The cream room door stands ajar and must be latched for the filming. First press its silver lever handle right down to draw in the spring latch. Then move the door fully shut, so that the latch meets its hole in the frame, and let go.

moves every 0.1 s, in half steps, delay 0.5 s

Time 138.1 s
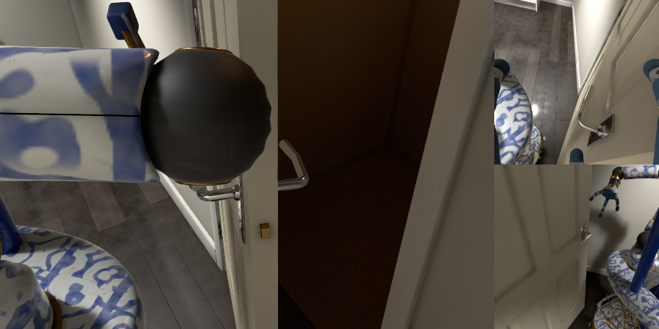C536 R469556353469547583595523523142t500418647i571541647m429541647e410517284

hold
R498500501499500498500t500506500i495497500m505497500
R496502505495500496500t500512500i490494500m510494500
R492506510489502493500t500511500i490494500m510494500
R488510515483502487500t500509499i491495499m509495499
R484512519477502481500t500506500i491495500m509495500
R481514523471502480500t500505500i490495500m510495500
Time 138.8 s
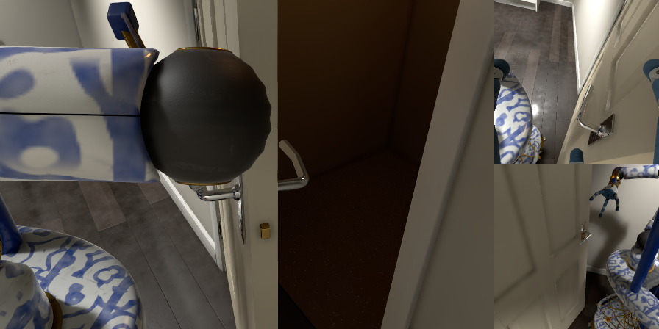C536 R469556353469547583595523523142t500418647i571541647m429541647e410517284

R482518528470504478500t500506500i490494500m510494500
R484520528470504478500t500507500i491495500m509495500
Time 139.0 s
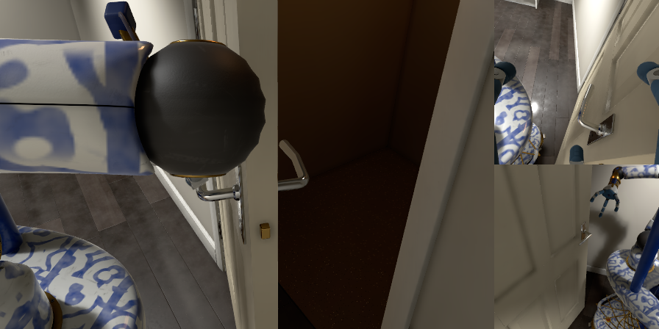C536 R469556354470549582595522522130t500427647i563537647m437537647e409517284

R486520530469502477500t500508500i496498500m504498500
R487522532470502478500t500508500i497498500m503498500
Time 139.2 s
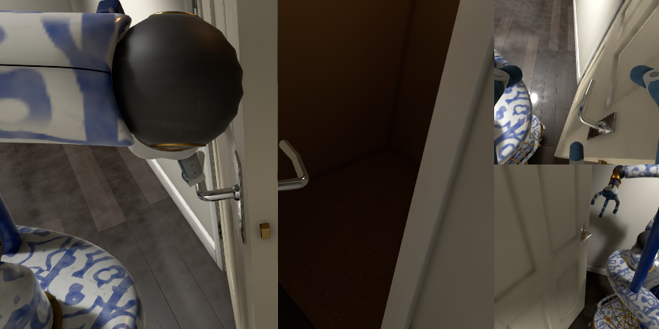C536 R467558355474556578596518520119t500432647i558534647m442534647e406515287

R489524535470504478500t500502500i499499500m501499500
R492524537470504478500t500503500i489493499m511493499
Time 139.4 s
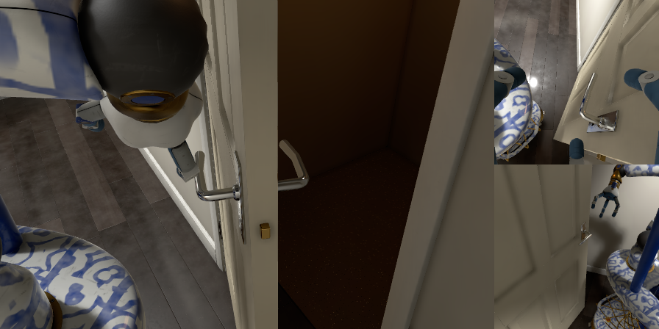C536 R466560358479566572598513517108t500435647i552530647m448530647e401513291

R496526543470502478500t500499500i499499500m501499500
R500530547469502477500t500504500
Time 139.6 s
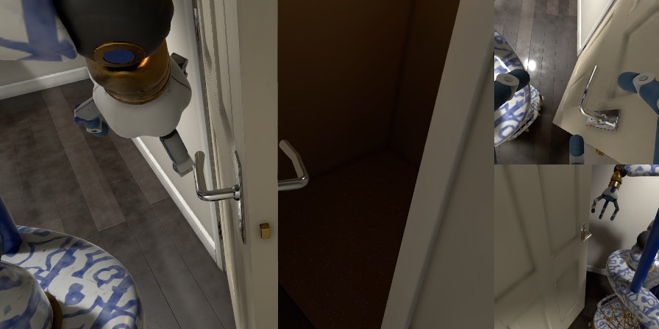C536 R464562361486575564599506514097t500440647i547527647m453527647e397511294

R507534550469502477500
R514536557472504477500
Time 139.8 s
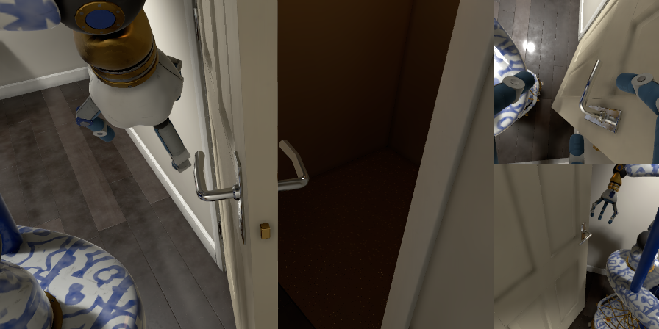C536 R463565364493583555599499513092t500444647i546527647m454527647e393511296

R520538560473504479500
R527538559478502483500
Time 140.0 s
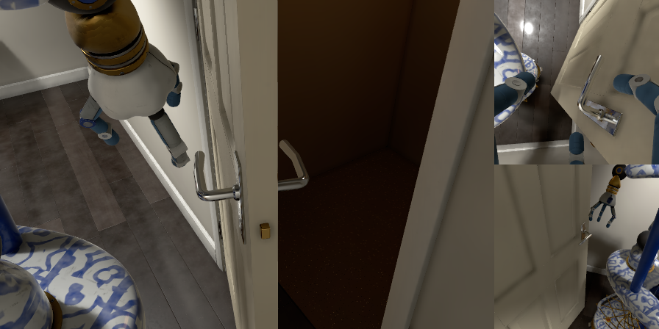C536 R462568368501589546599493513085t500445647i542524646m458524646e391510299

R528532549484500486500
R521522534490500492500
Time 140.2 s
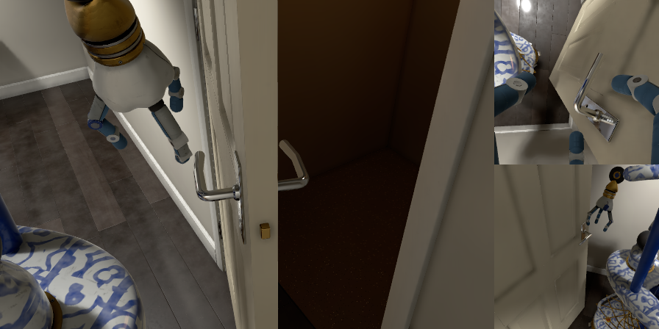C536 R463572373509593535598486513087t500446647i543525647m457525647e390508303

R512508516
R506502506
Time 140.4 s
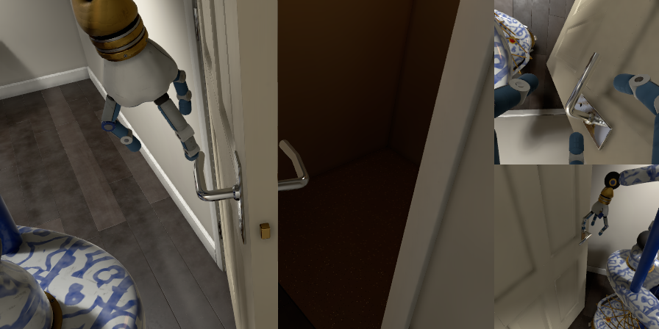C536 R465576379517595525597479514087t500448647i544525647m456525647e392506309

R500500500501500497500
hold
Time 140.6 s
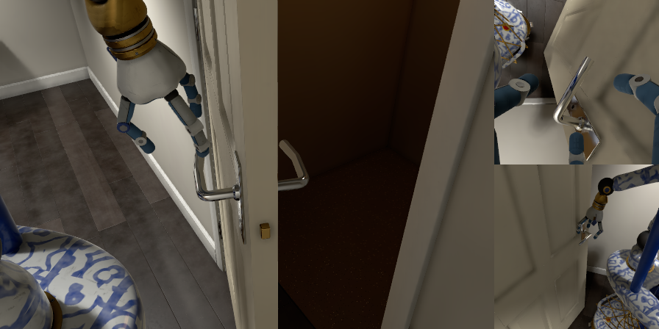C536 R468580384522596517596475515087t500448647i545525647m455525647e395503317

R499500498500500500500
hold
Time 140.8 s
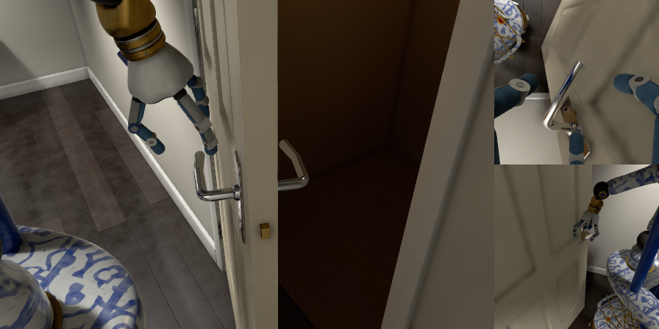C536 R470582387524596514595473516087t500448647i545525647m455525647e398502321

Ri499500500m501500500
R503506501t500505500i496498500m504498500
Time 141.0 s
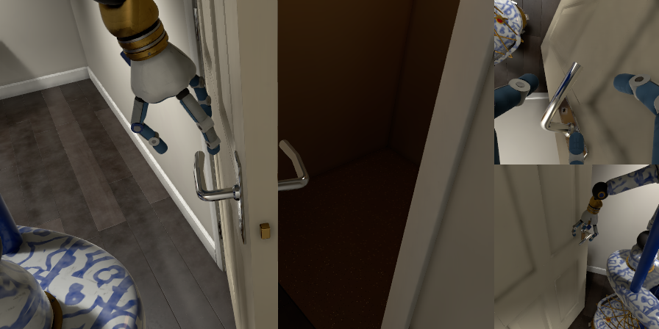C536 R470582388525596514595473516087t500448647i545525647m455525647e399502323

R507520503
R510538505t500505500i496498500m504498500
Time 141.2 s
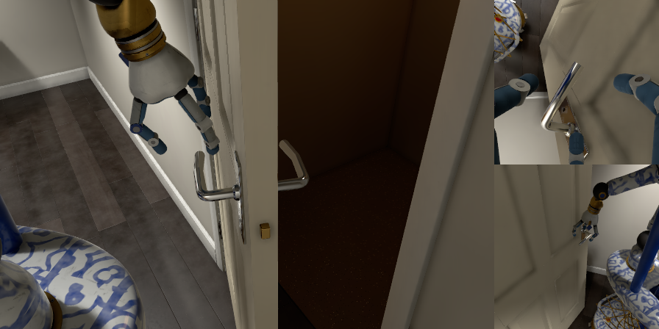C536 R470582388526596514595472516087t500448647i545525647m455525647e399502322

R511556507t500505500i496498500m504498500
R512568509t500505500i496497500m504497500
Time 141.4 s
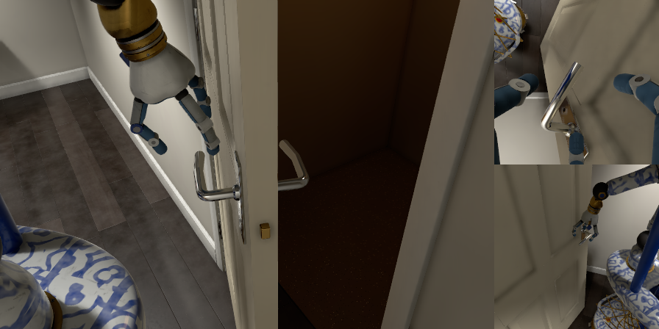C536 R470582388525596514595473516087t500448647i545525647m455525647e399502322

R515574509t500505500i496497500m504497500
R515576509t500505500i496497500m504497500
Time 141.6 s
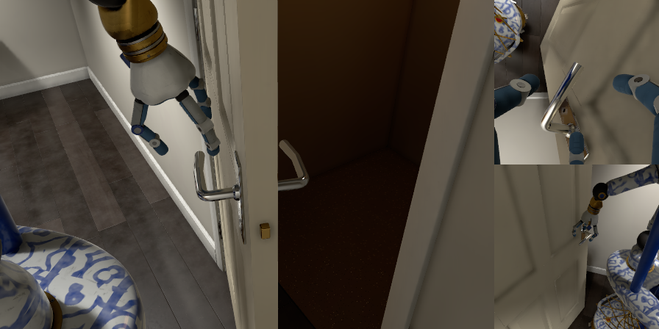C536 R470583388525596514595473516083t500450647i543525647m457525647e399502323

R512572509t500505500i495498500m505498500
R510562508t500505500i495498500m505498500
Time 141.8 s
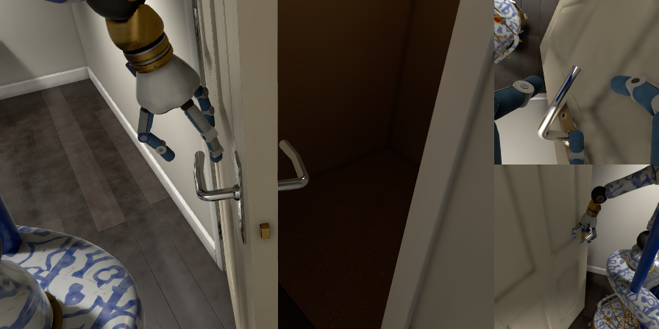C536 R472588388525596514595473516078t500453647i541524647m459524647e400502324

R509550506t500506500i495498500m505498500
R508538505t500506500i495497500m505497500
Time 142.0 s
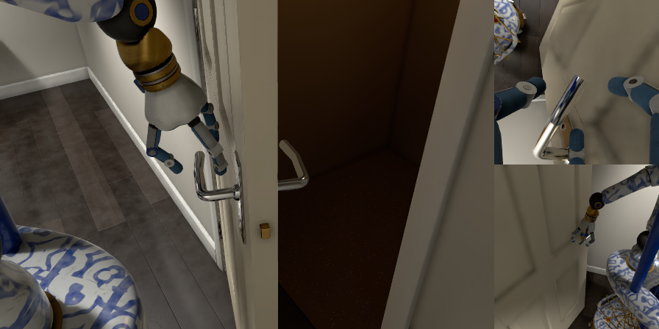C536 R473596389525596514595473516072t500456647i538522647m462522647e403501328

R504528502t500506500i495497500m505497500
R502526499496500498500t500506500i495497500m505497500
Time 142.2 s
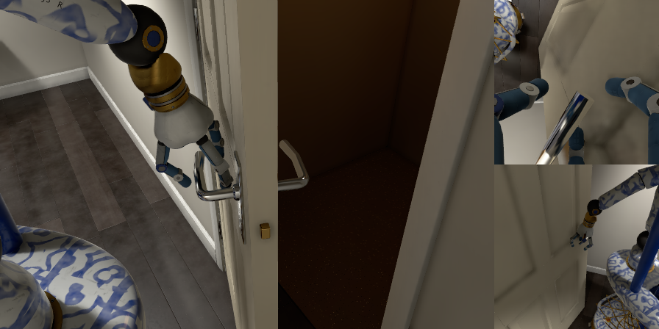C536 R475604391525596514595473516067t500459647i536521647m464521647e407501333

R503526493491500496500t500506500i495497500m505497500
R504534488482500497500t500506500i495497500m505497500
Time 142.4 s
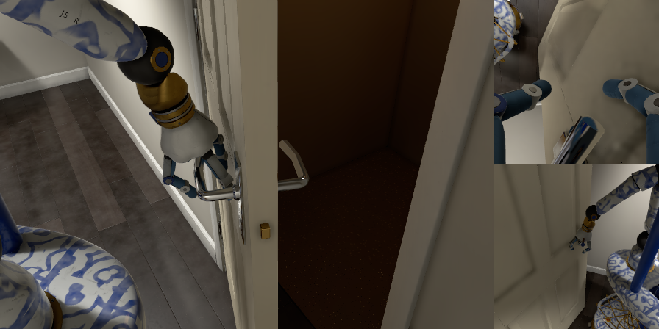C536 R476610391525596514595473516061t500462647i533520647m467520647e411502337

R505544481477500497500t500506500i495497500m505497500
R503546475476500496500t500506500i495497500m505497500e519512550
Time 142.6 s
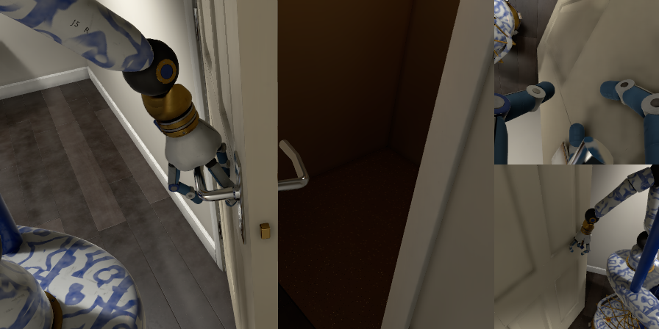C536 R476614392525596514595473516054t500466647i531518647m469518647e413502340

R505546469475500494500t500506500i495497500m505497500
R506542468475500494500t500506500i495497500m505497500
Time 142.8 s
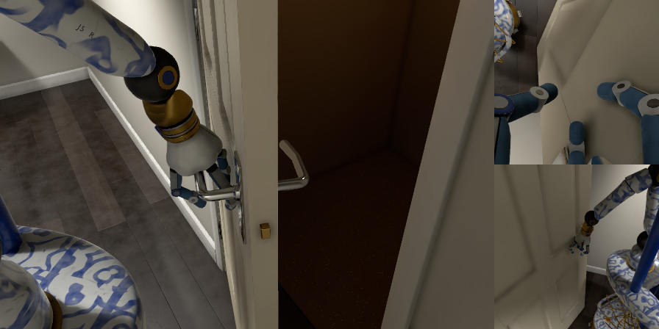C536 R476616392526596512595472516047t500470647i528516647m472516647e415502342

R507536470481500495500t500506500i495497500m505497500
R505528478488500496500t500506500i495497500m505497500
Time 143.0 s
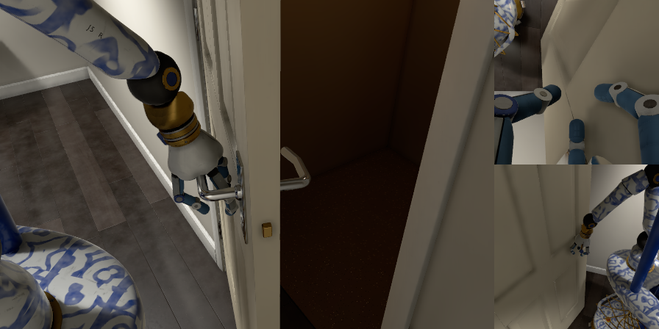C536 R477620390527596504594473518040t500474647i525515647m475515647e417503345

R504524484493500497500t500506500i495497500m505497500
Rt500506500i495497500m505497500
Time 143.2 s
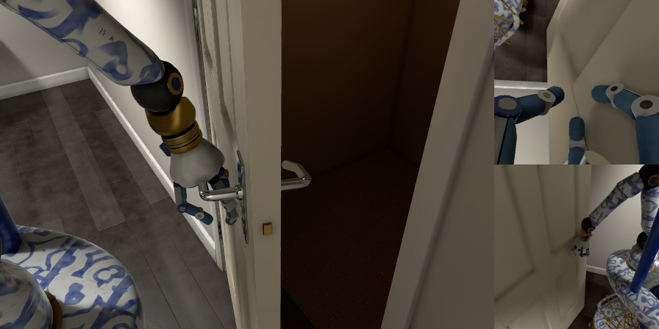C536 R477624387528596495594473521033t500477647i522513647m478513647e419504350

Rt500506500i495497500m505497500
R505514492t500506500i495497500m505497500
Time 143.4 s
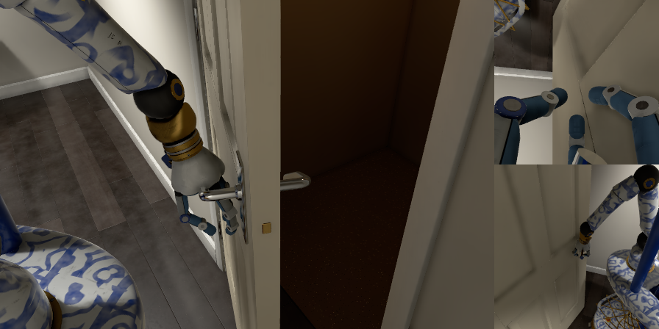C536 R478627384530595486594474524026t500481647i519511647m481511647e420506356

Rt500506500i495497500m505497500
Rt500505499i495497499m505497499
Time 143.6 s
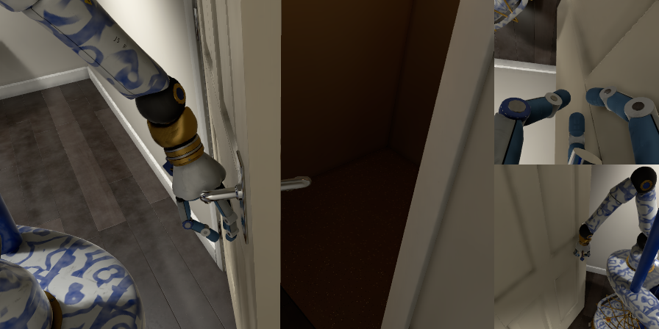C536 R478629382530594482593474525020t500485647i516510647m484510647e421507359

R507514493i494497499m505497499
R516514495505498497500i495497499m505497499
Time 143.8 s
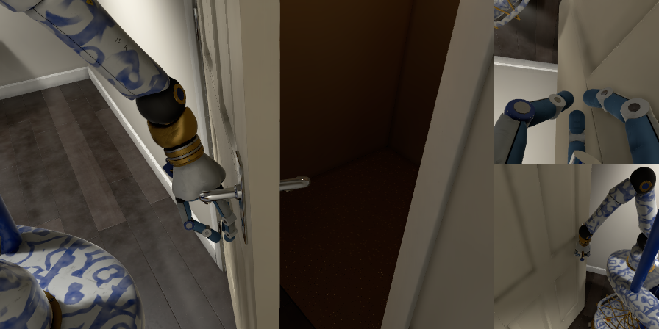C536 R478629382530593481593475525013t500488647i514508647m486508647e422507360

R531516497505496497500t500504498i495497497m505497497
R547516500505492497500t500505498i495497497m505497497
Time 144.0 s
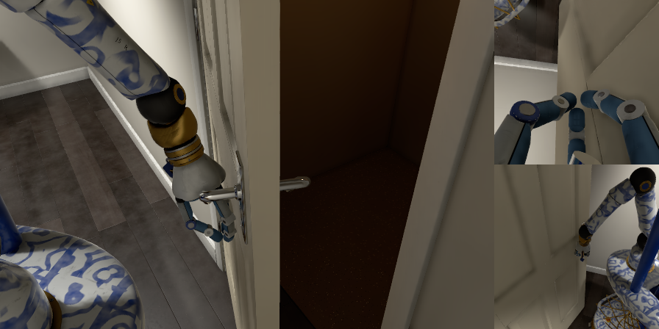C536 R478629382530593481593475525006t500492647i511507647m489507647e422507360

R565516503504490500500i495497497m505497497
R581516506504486500500t500505498
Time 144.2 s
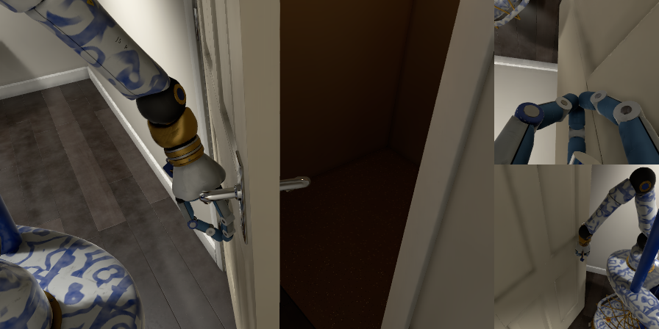C536 R478629382530593480594475525001t500494647i509505647m491505647e422507360

R592516512504484500500
R594516515506484499500
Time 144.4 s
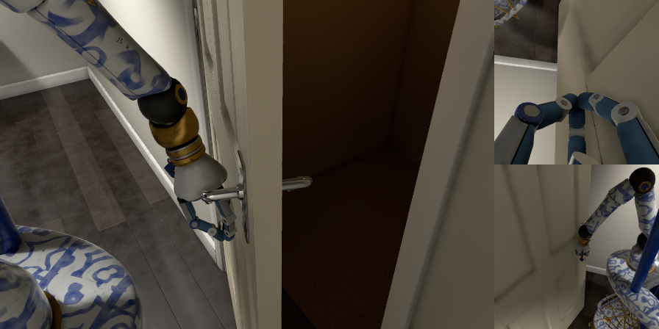C536 R480629382531593481593474526000t500494647i507505648m492505648e422507360

R593516518505484497500
R591516519505484497500
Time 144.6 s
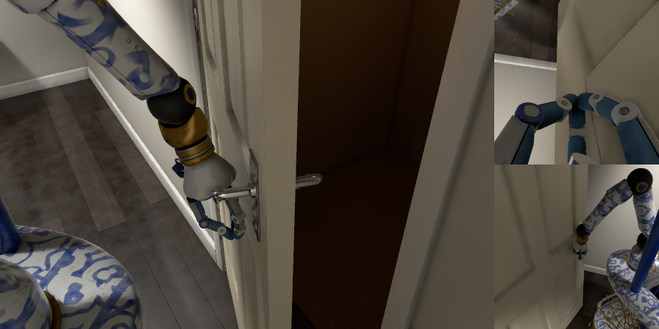C536 R484630383532593482592474529000t500495647i507505647m493505647e424508361

R590518520506484499500
R589518523506484499500i496497497
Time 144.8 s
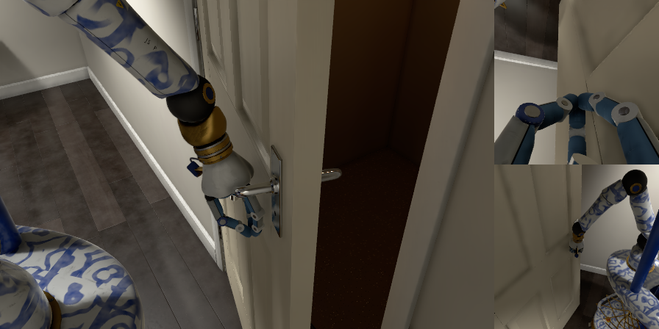C536 R493630385532593483591475533000t500495647i507505647m493505647e428510363

R581518521506484499500t500504498m504497497
R568520519506488499500
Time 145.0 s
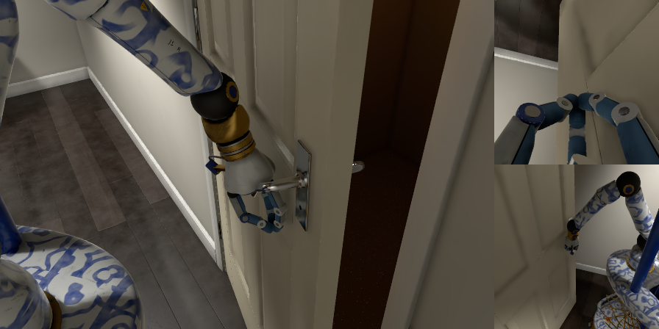C536 R502630388533593485589475538000t500495647i507505647m493505647e433512364

R547520511506492499500
R531520505506494499500
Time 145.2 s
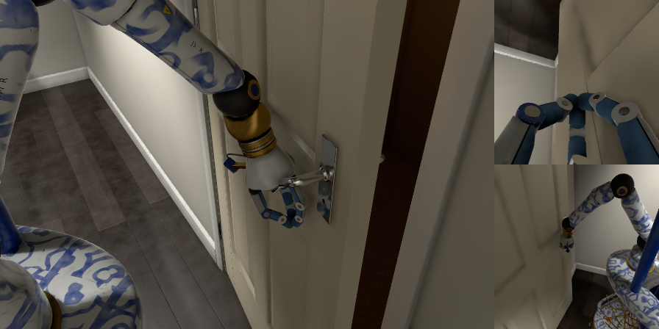C536 R511630391533593487587475543000t500495647i507505647m493505647e439515366

R518520498
R511520495
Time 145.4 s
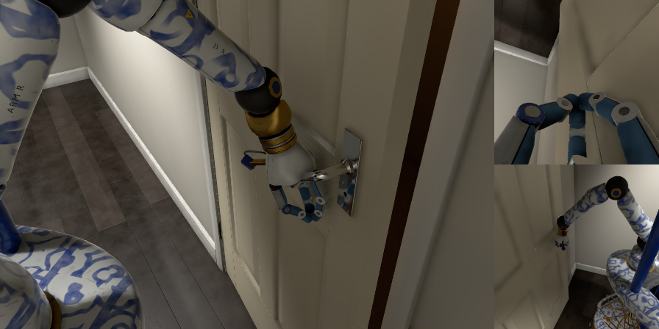C536 R519630394534593488584475548000t500495647i507505647m493505647e444519367

R507520493506498499500
hold
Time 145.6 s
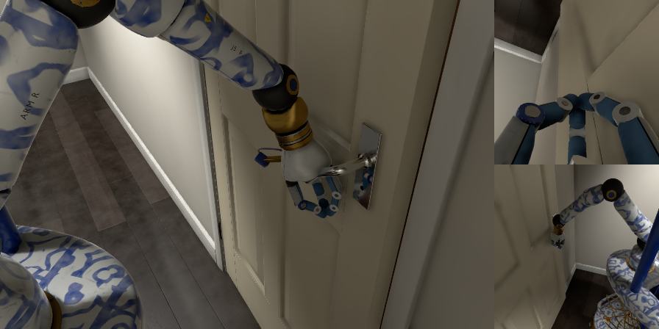C536 R525630397534593489583475551000t500495647i507505647m493505647e449522367

Rt500503498
R507520493
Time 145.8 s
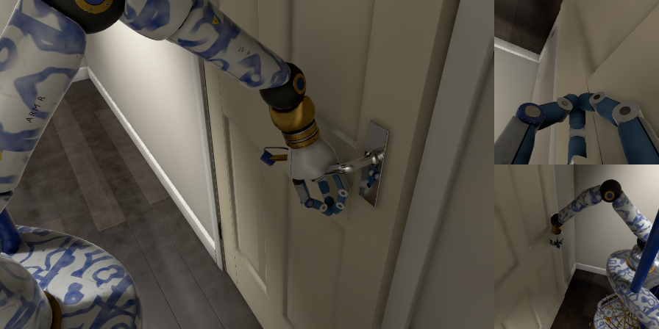C536 R527630398534593490582476552000t500495647i507505647m493505647e451523368

R511522495
R514522496505498501500i496498498m504498498
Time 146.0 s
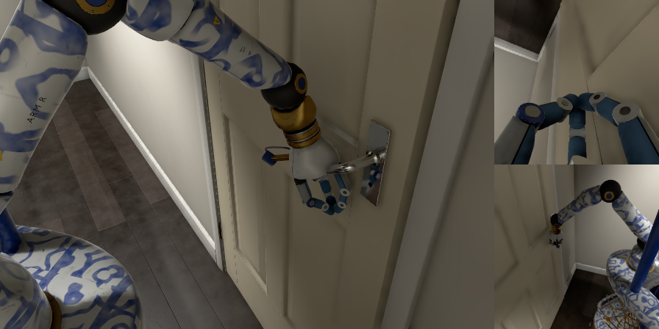C536 R528630398535593490581475552000t500495647i507505647m493505647e451524368

R515520498
R517520497505496501500
R517520497
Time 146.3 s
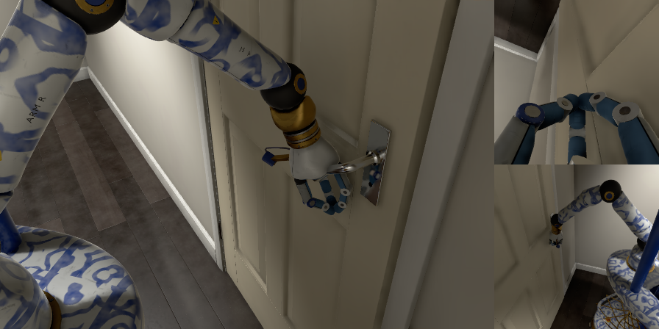C536 R528630398535593490581475553000t500495647i507505647m493505647e451524368

R515520498
R515520498507498500500
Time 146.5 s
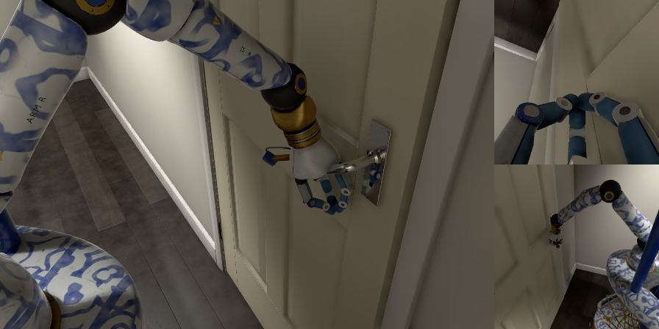C536 R529630398536593491581474553000t500495647i507505647m493505647e451524368

R515520498
R515520498505496501500
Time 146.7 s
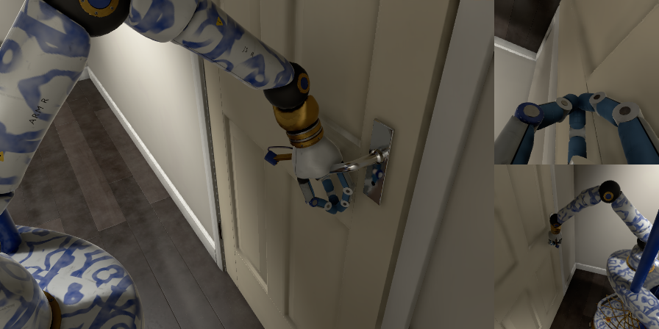C536 R530630399535593491581475553000t500495647i507505647m493505647e452525368

R517520497
R502502499500502500500
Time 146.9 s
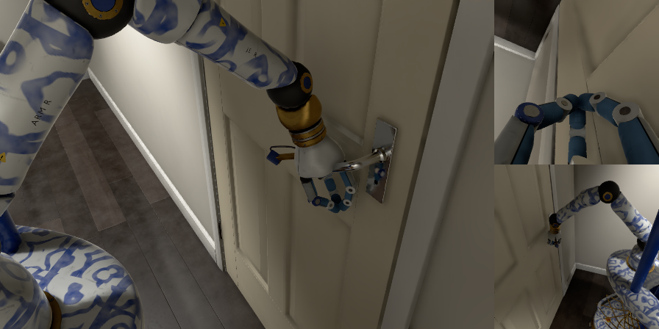C536 R531630399535593491580475554000t500495647i507505647m493505647e453525368

R502502499499502503500
hold
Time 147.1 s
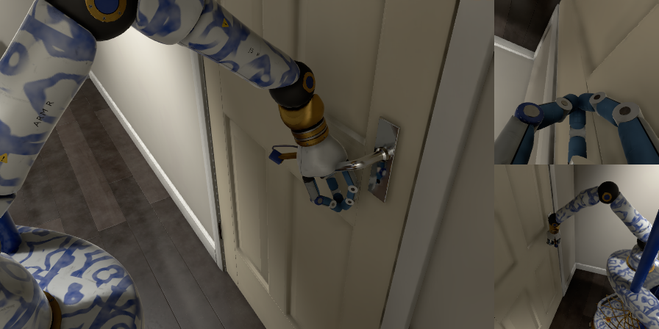C536 R532630400536593491580475555000t500495647i507505647m493505647e454526368

hold
hold
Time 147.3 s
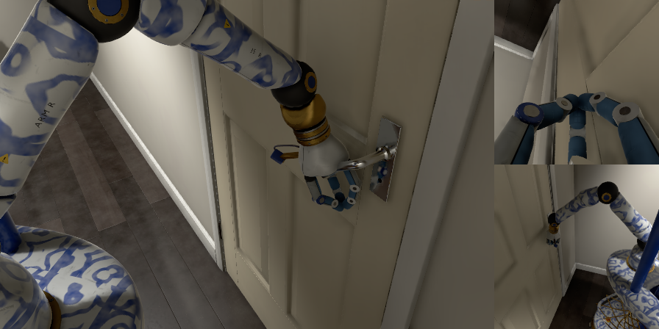C536 R533630400536593492579474555000t500495647i507505647m493505647e454526368

Ri497498498
R505510497t500503498
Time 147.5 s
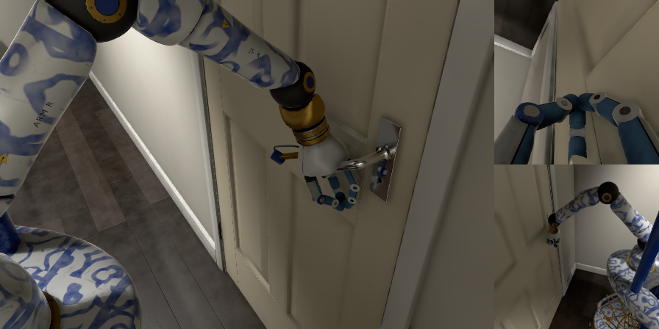C536 R533629400537592491579474555000t500495647i507505647m493505647e453526369

R509516499
R511518503
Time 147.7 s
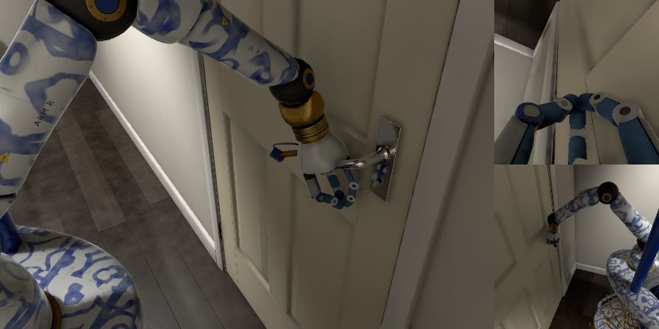C536 R532629401537593490579474555000t500495647i507505647m493505647e453526369

R508506509506500506500
R504490518508500509500m503498498
R497476523512498512500
R496468524513498513500
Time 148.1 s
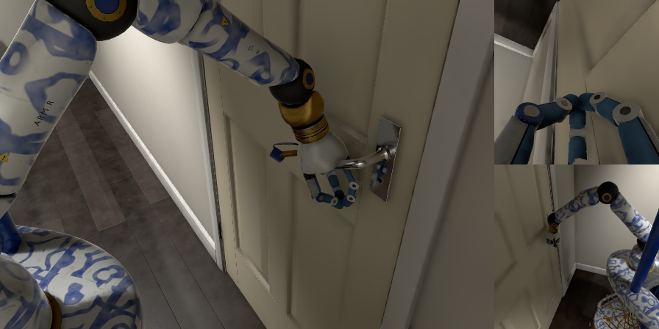C536 R532629401537593491579474555000t500495646i507506647m493505647e453526369

R497468518511498514500
R499472514509500515500
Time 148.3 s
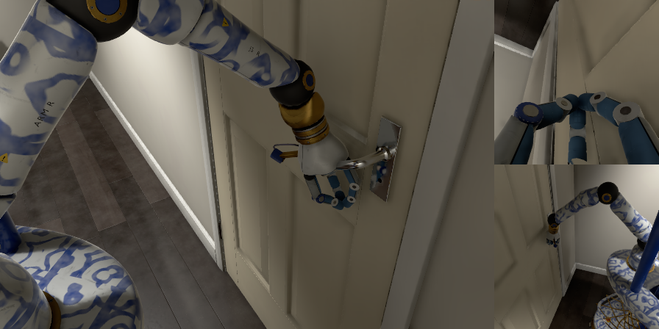C536 R533630401537592491579474555000t500495646i507506647m493505647e453526369

R501478509506500513500
R504484507504498510500
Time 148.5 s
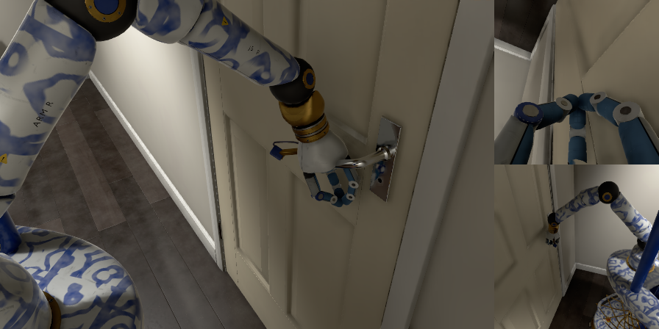C536 R532628402536593494580473554000t500495646i507506647m493505647e453526368

R503490505502498508500
R504494502
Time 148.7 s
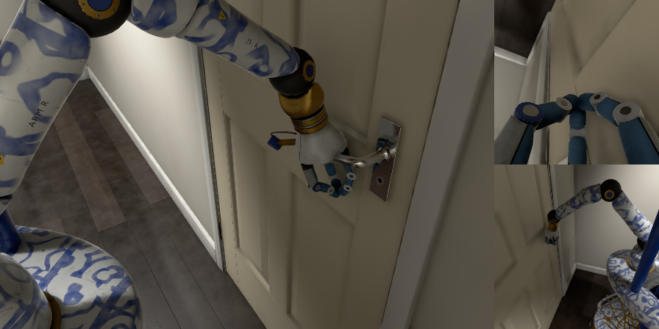C536 R531624405534594499580472553000t500495646i507506647m493506646e453524365

R503496501
R502496499
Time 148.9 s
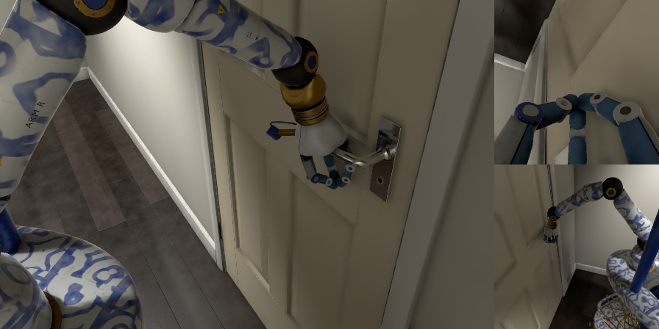C536 R530621406531595503581472552000t500495646i507506647m493506646e453522363

R501496497
R501496497
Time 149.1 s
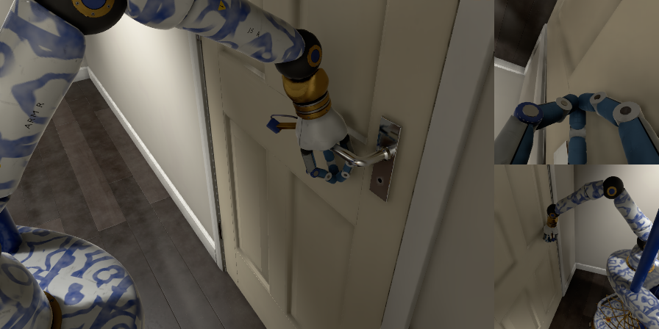C536 R530619407529596504581473551000t500495646i507506647m493506646e453522362

R501498497
hold
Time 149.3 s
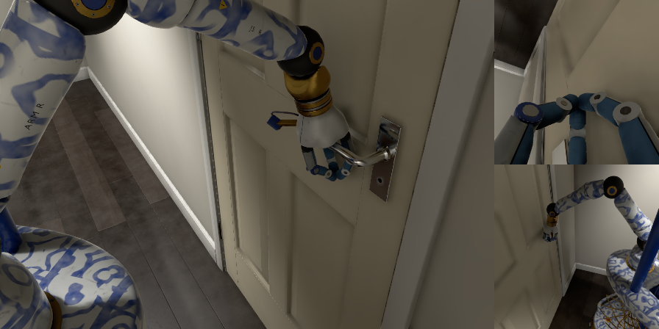C536 R530618408528596505581473551000t500495646i507506647m493506646e453522361

hold
R500500500
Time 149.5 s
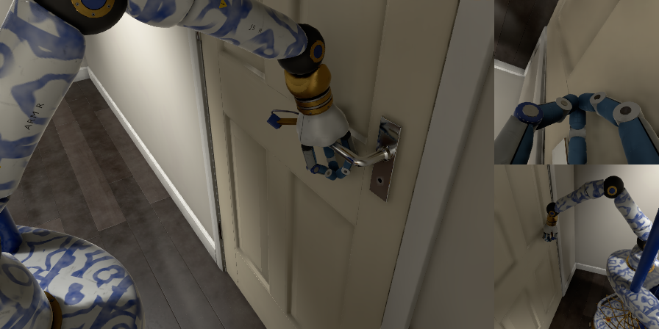C536 R530617407528596505582474552000t500495646i507506647m493506646e453522361

R497498499t500497500i501500499m499500499
R493496497t500478503i517509502m483509502
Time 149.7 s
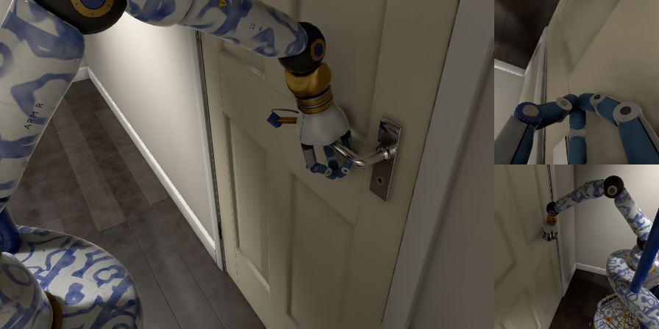C536 R529617407527596505582474552000t500495646i507506647m493506646e453521361

R491494494t500462502i532518502m471517502
R491494494t500463500i531518501m466519501
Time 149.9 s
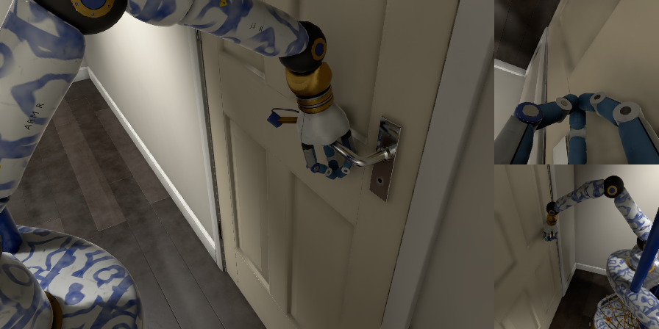C536 R530616407527596505582475552000t500495646i507506647m493506646e453521361

R490496495t500476498i524514499m476514499
R490496495t500487498i512507498m487507498
R490496495t500494499
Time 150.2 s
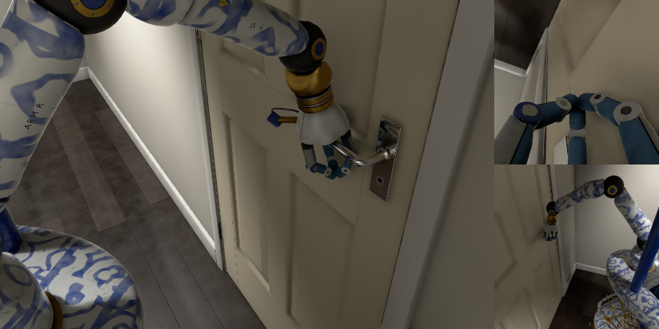C536 R529616407527596505582475552002t500493646i508506646m492506646e453521360

R490498495i502501499
R490500495t500500499i500499500
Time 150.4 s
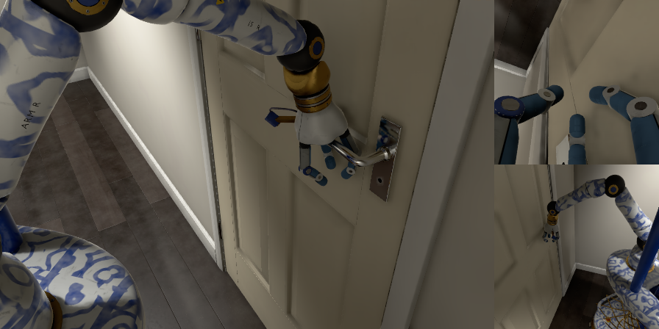C536 R528616406527596505582475552046t500468649i526516649m475516649e452521360

R491500494t500501500i500499500m500499500
R489500493
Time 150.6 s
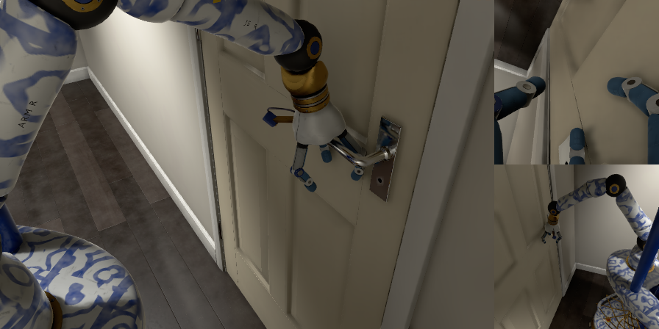C536 R527615406526596505582475552078t500453647i540524648m459524648e451520359

R500500500
hold
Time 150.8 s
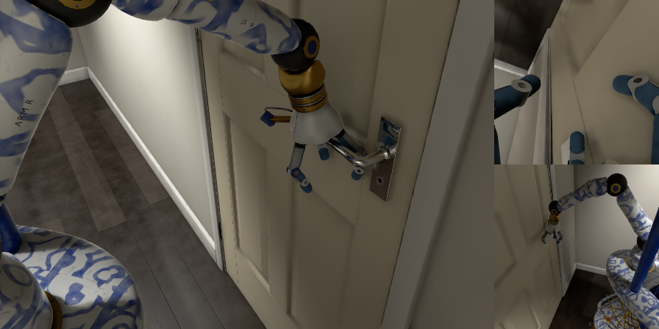C536 R526615405527596505582475552085t500449647i543526647m457526647e450519359

Rm500498500
hold
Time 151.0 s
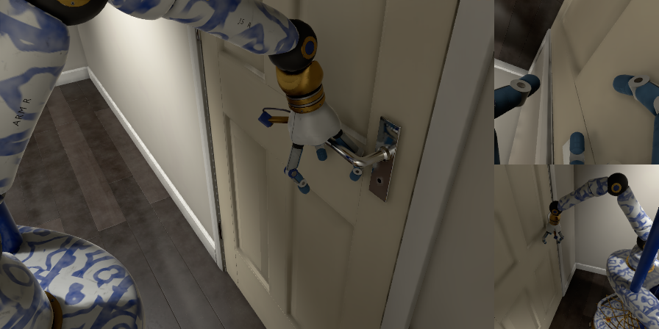C536 R525615405526596505582475552085t500450646i543525647m456526647e449518358

Rm501499500
Rm501499500
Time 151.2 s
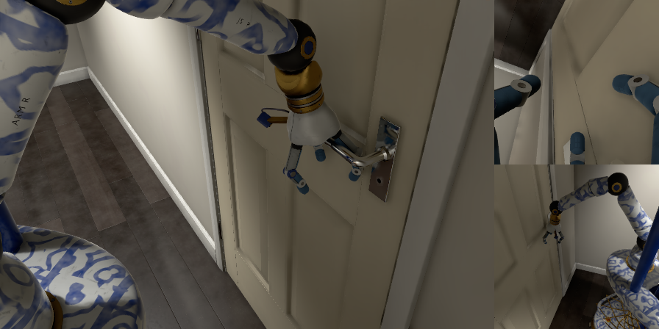C536 R525615404526597505582476552084t500450647i543525647m457527647e449518358

hold
R502492503
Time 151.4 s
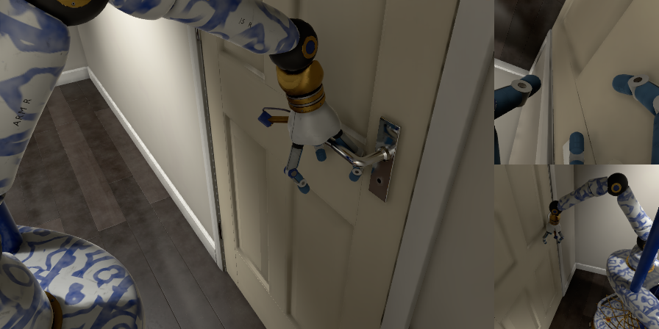C536 R525615405526597505582476552084t500450647i543525647m456525647e450518358

R505482504
R503462505
R498444504m500501500
R488428500
R480414498
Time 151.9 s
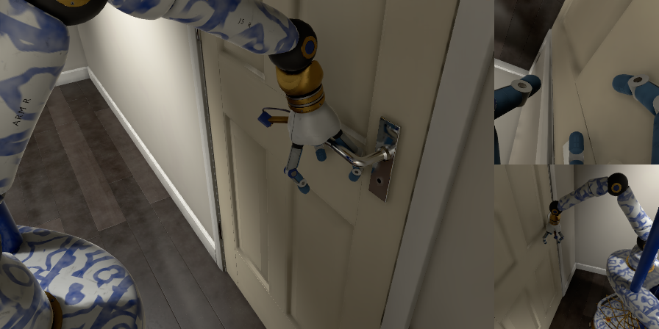C536 R525615405526596505582475552084t500450647i543525647m457525647e449518358

R474406495
R467402492
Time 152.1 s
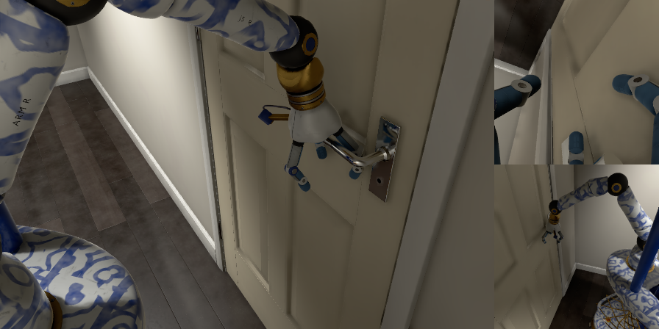C536 R526613405526596505582475552083t500450647i543525647m457524647e449518358

R456404485
R447412479
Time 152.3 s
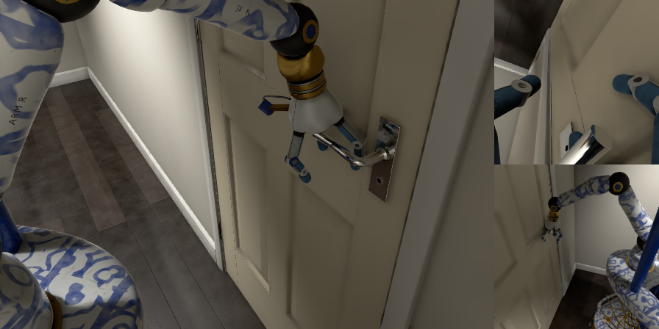C536 R525608406526596505582475552083t500450647i543525647m457524647e448517357

R443426476
R445442475501502502500
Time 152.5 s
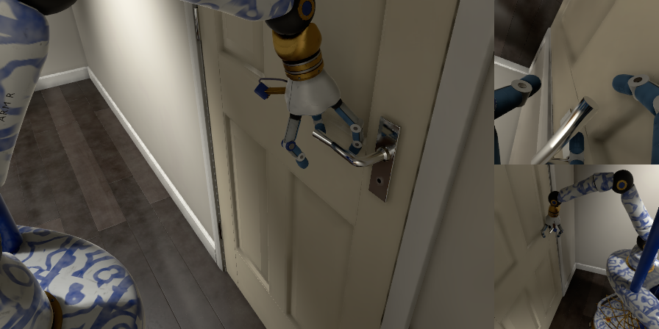C536 R524599405527596505582475552084t500450647i543525647m457525647e444514356

R456460478
R469476484
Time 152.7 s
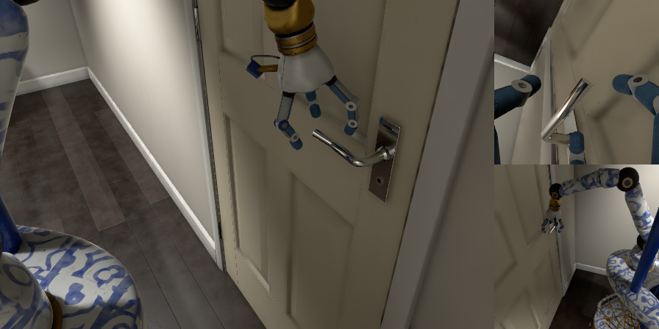C536 R520588405527596505582474552084t500450647i543525647m457525647e440511353

R484490493498500501500
hold
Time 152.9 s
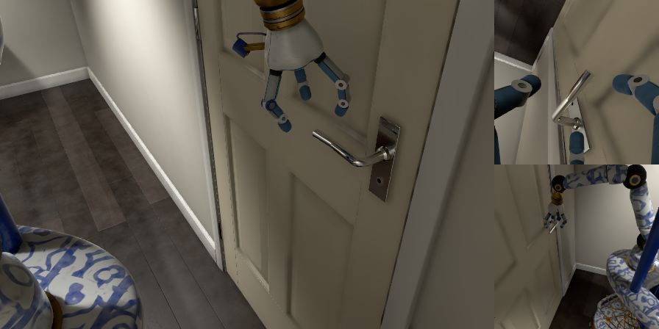C536 R515579403527596505582474552084t500450647i543525647m457525647e434508350

hold
hold
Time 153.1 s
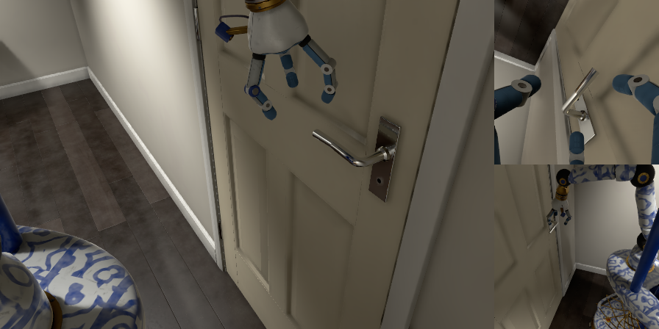C536 R509573400527596506582474551084t500450647i543525647m457525647e428505347

hold
hold
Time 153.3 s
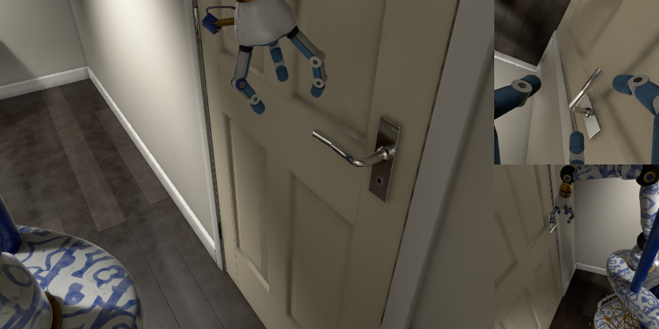C536 R505570398527596506582474551084t500450647i543525647m457525647e424504345

hold
hold
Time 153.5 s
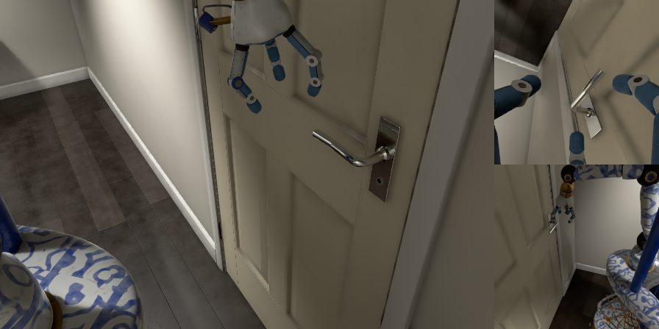C536 R505569398527596505582475551084t500450647i543525647m457525647e424504344

hold
hold
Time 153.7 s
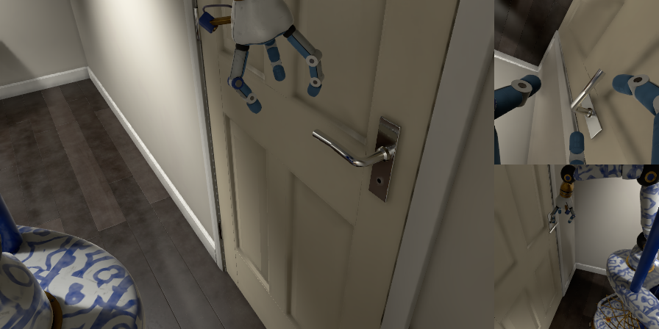C536 R505569398526596505582475551084t500450647i543525647m457525647e424504345

hold
hold
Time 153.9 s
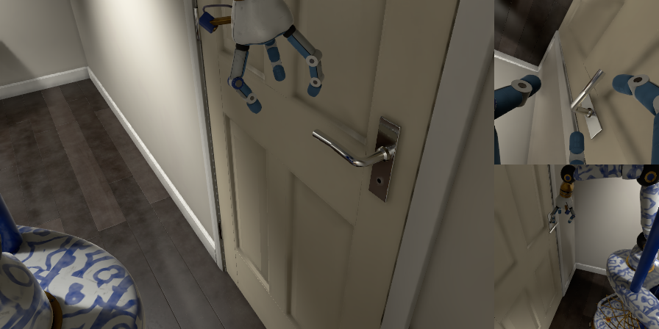C536 R505569398526596505582475551084t500450647i543525647m457525647e424504345

hold
hold
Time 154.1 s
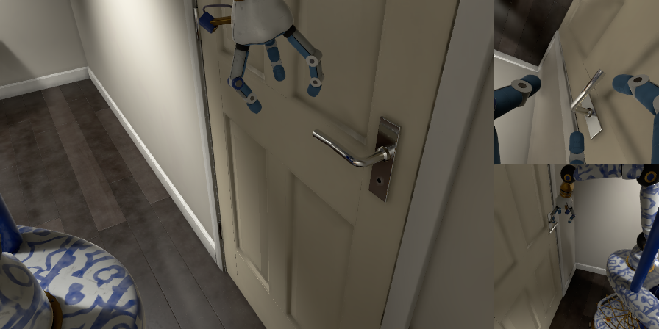C536 R505569398526596505582475551084t500450647i543525647m457525647e424504345

hold
hold
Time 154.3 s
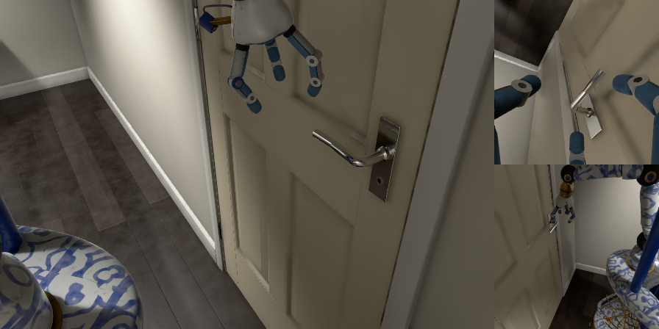C536 R505569398526596505582475551084t500450647i543525647m457525647e424504345

done
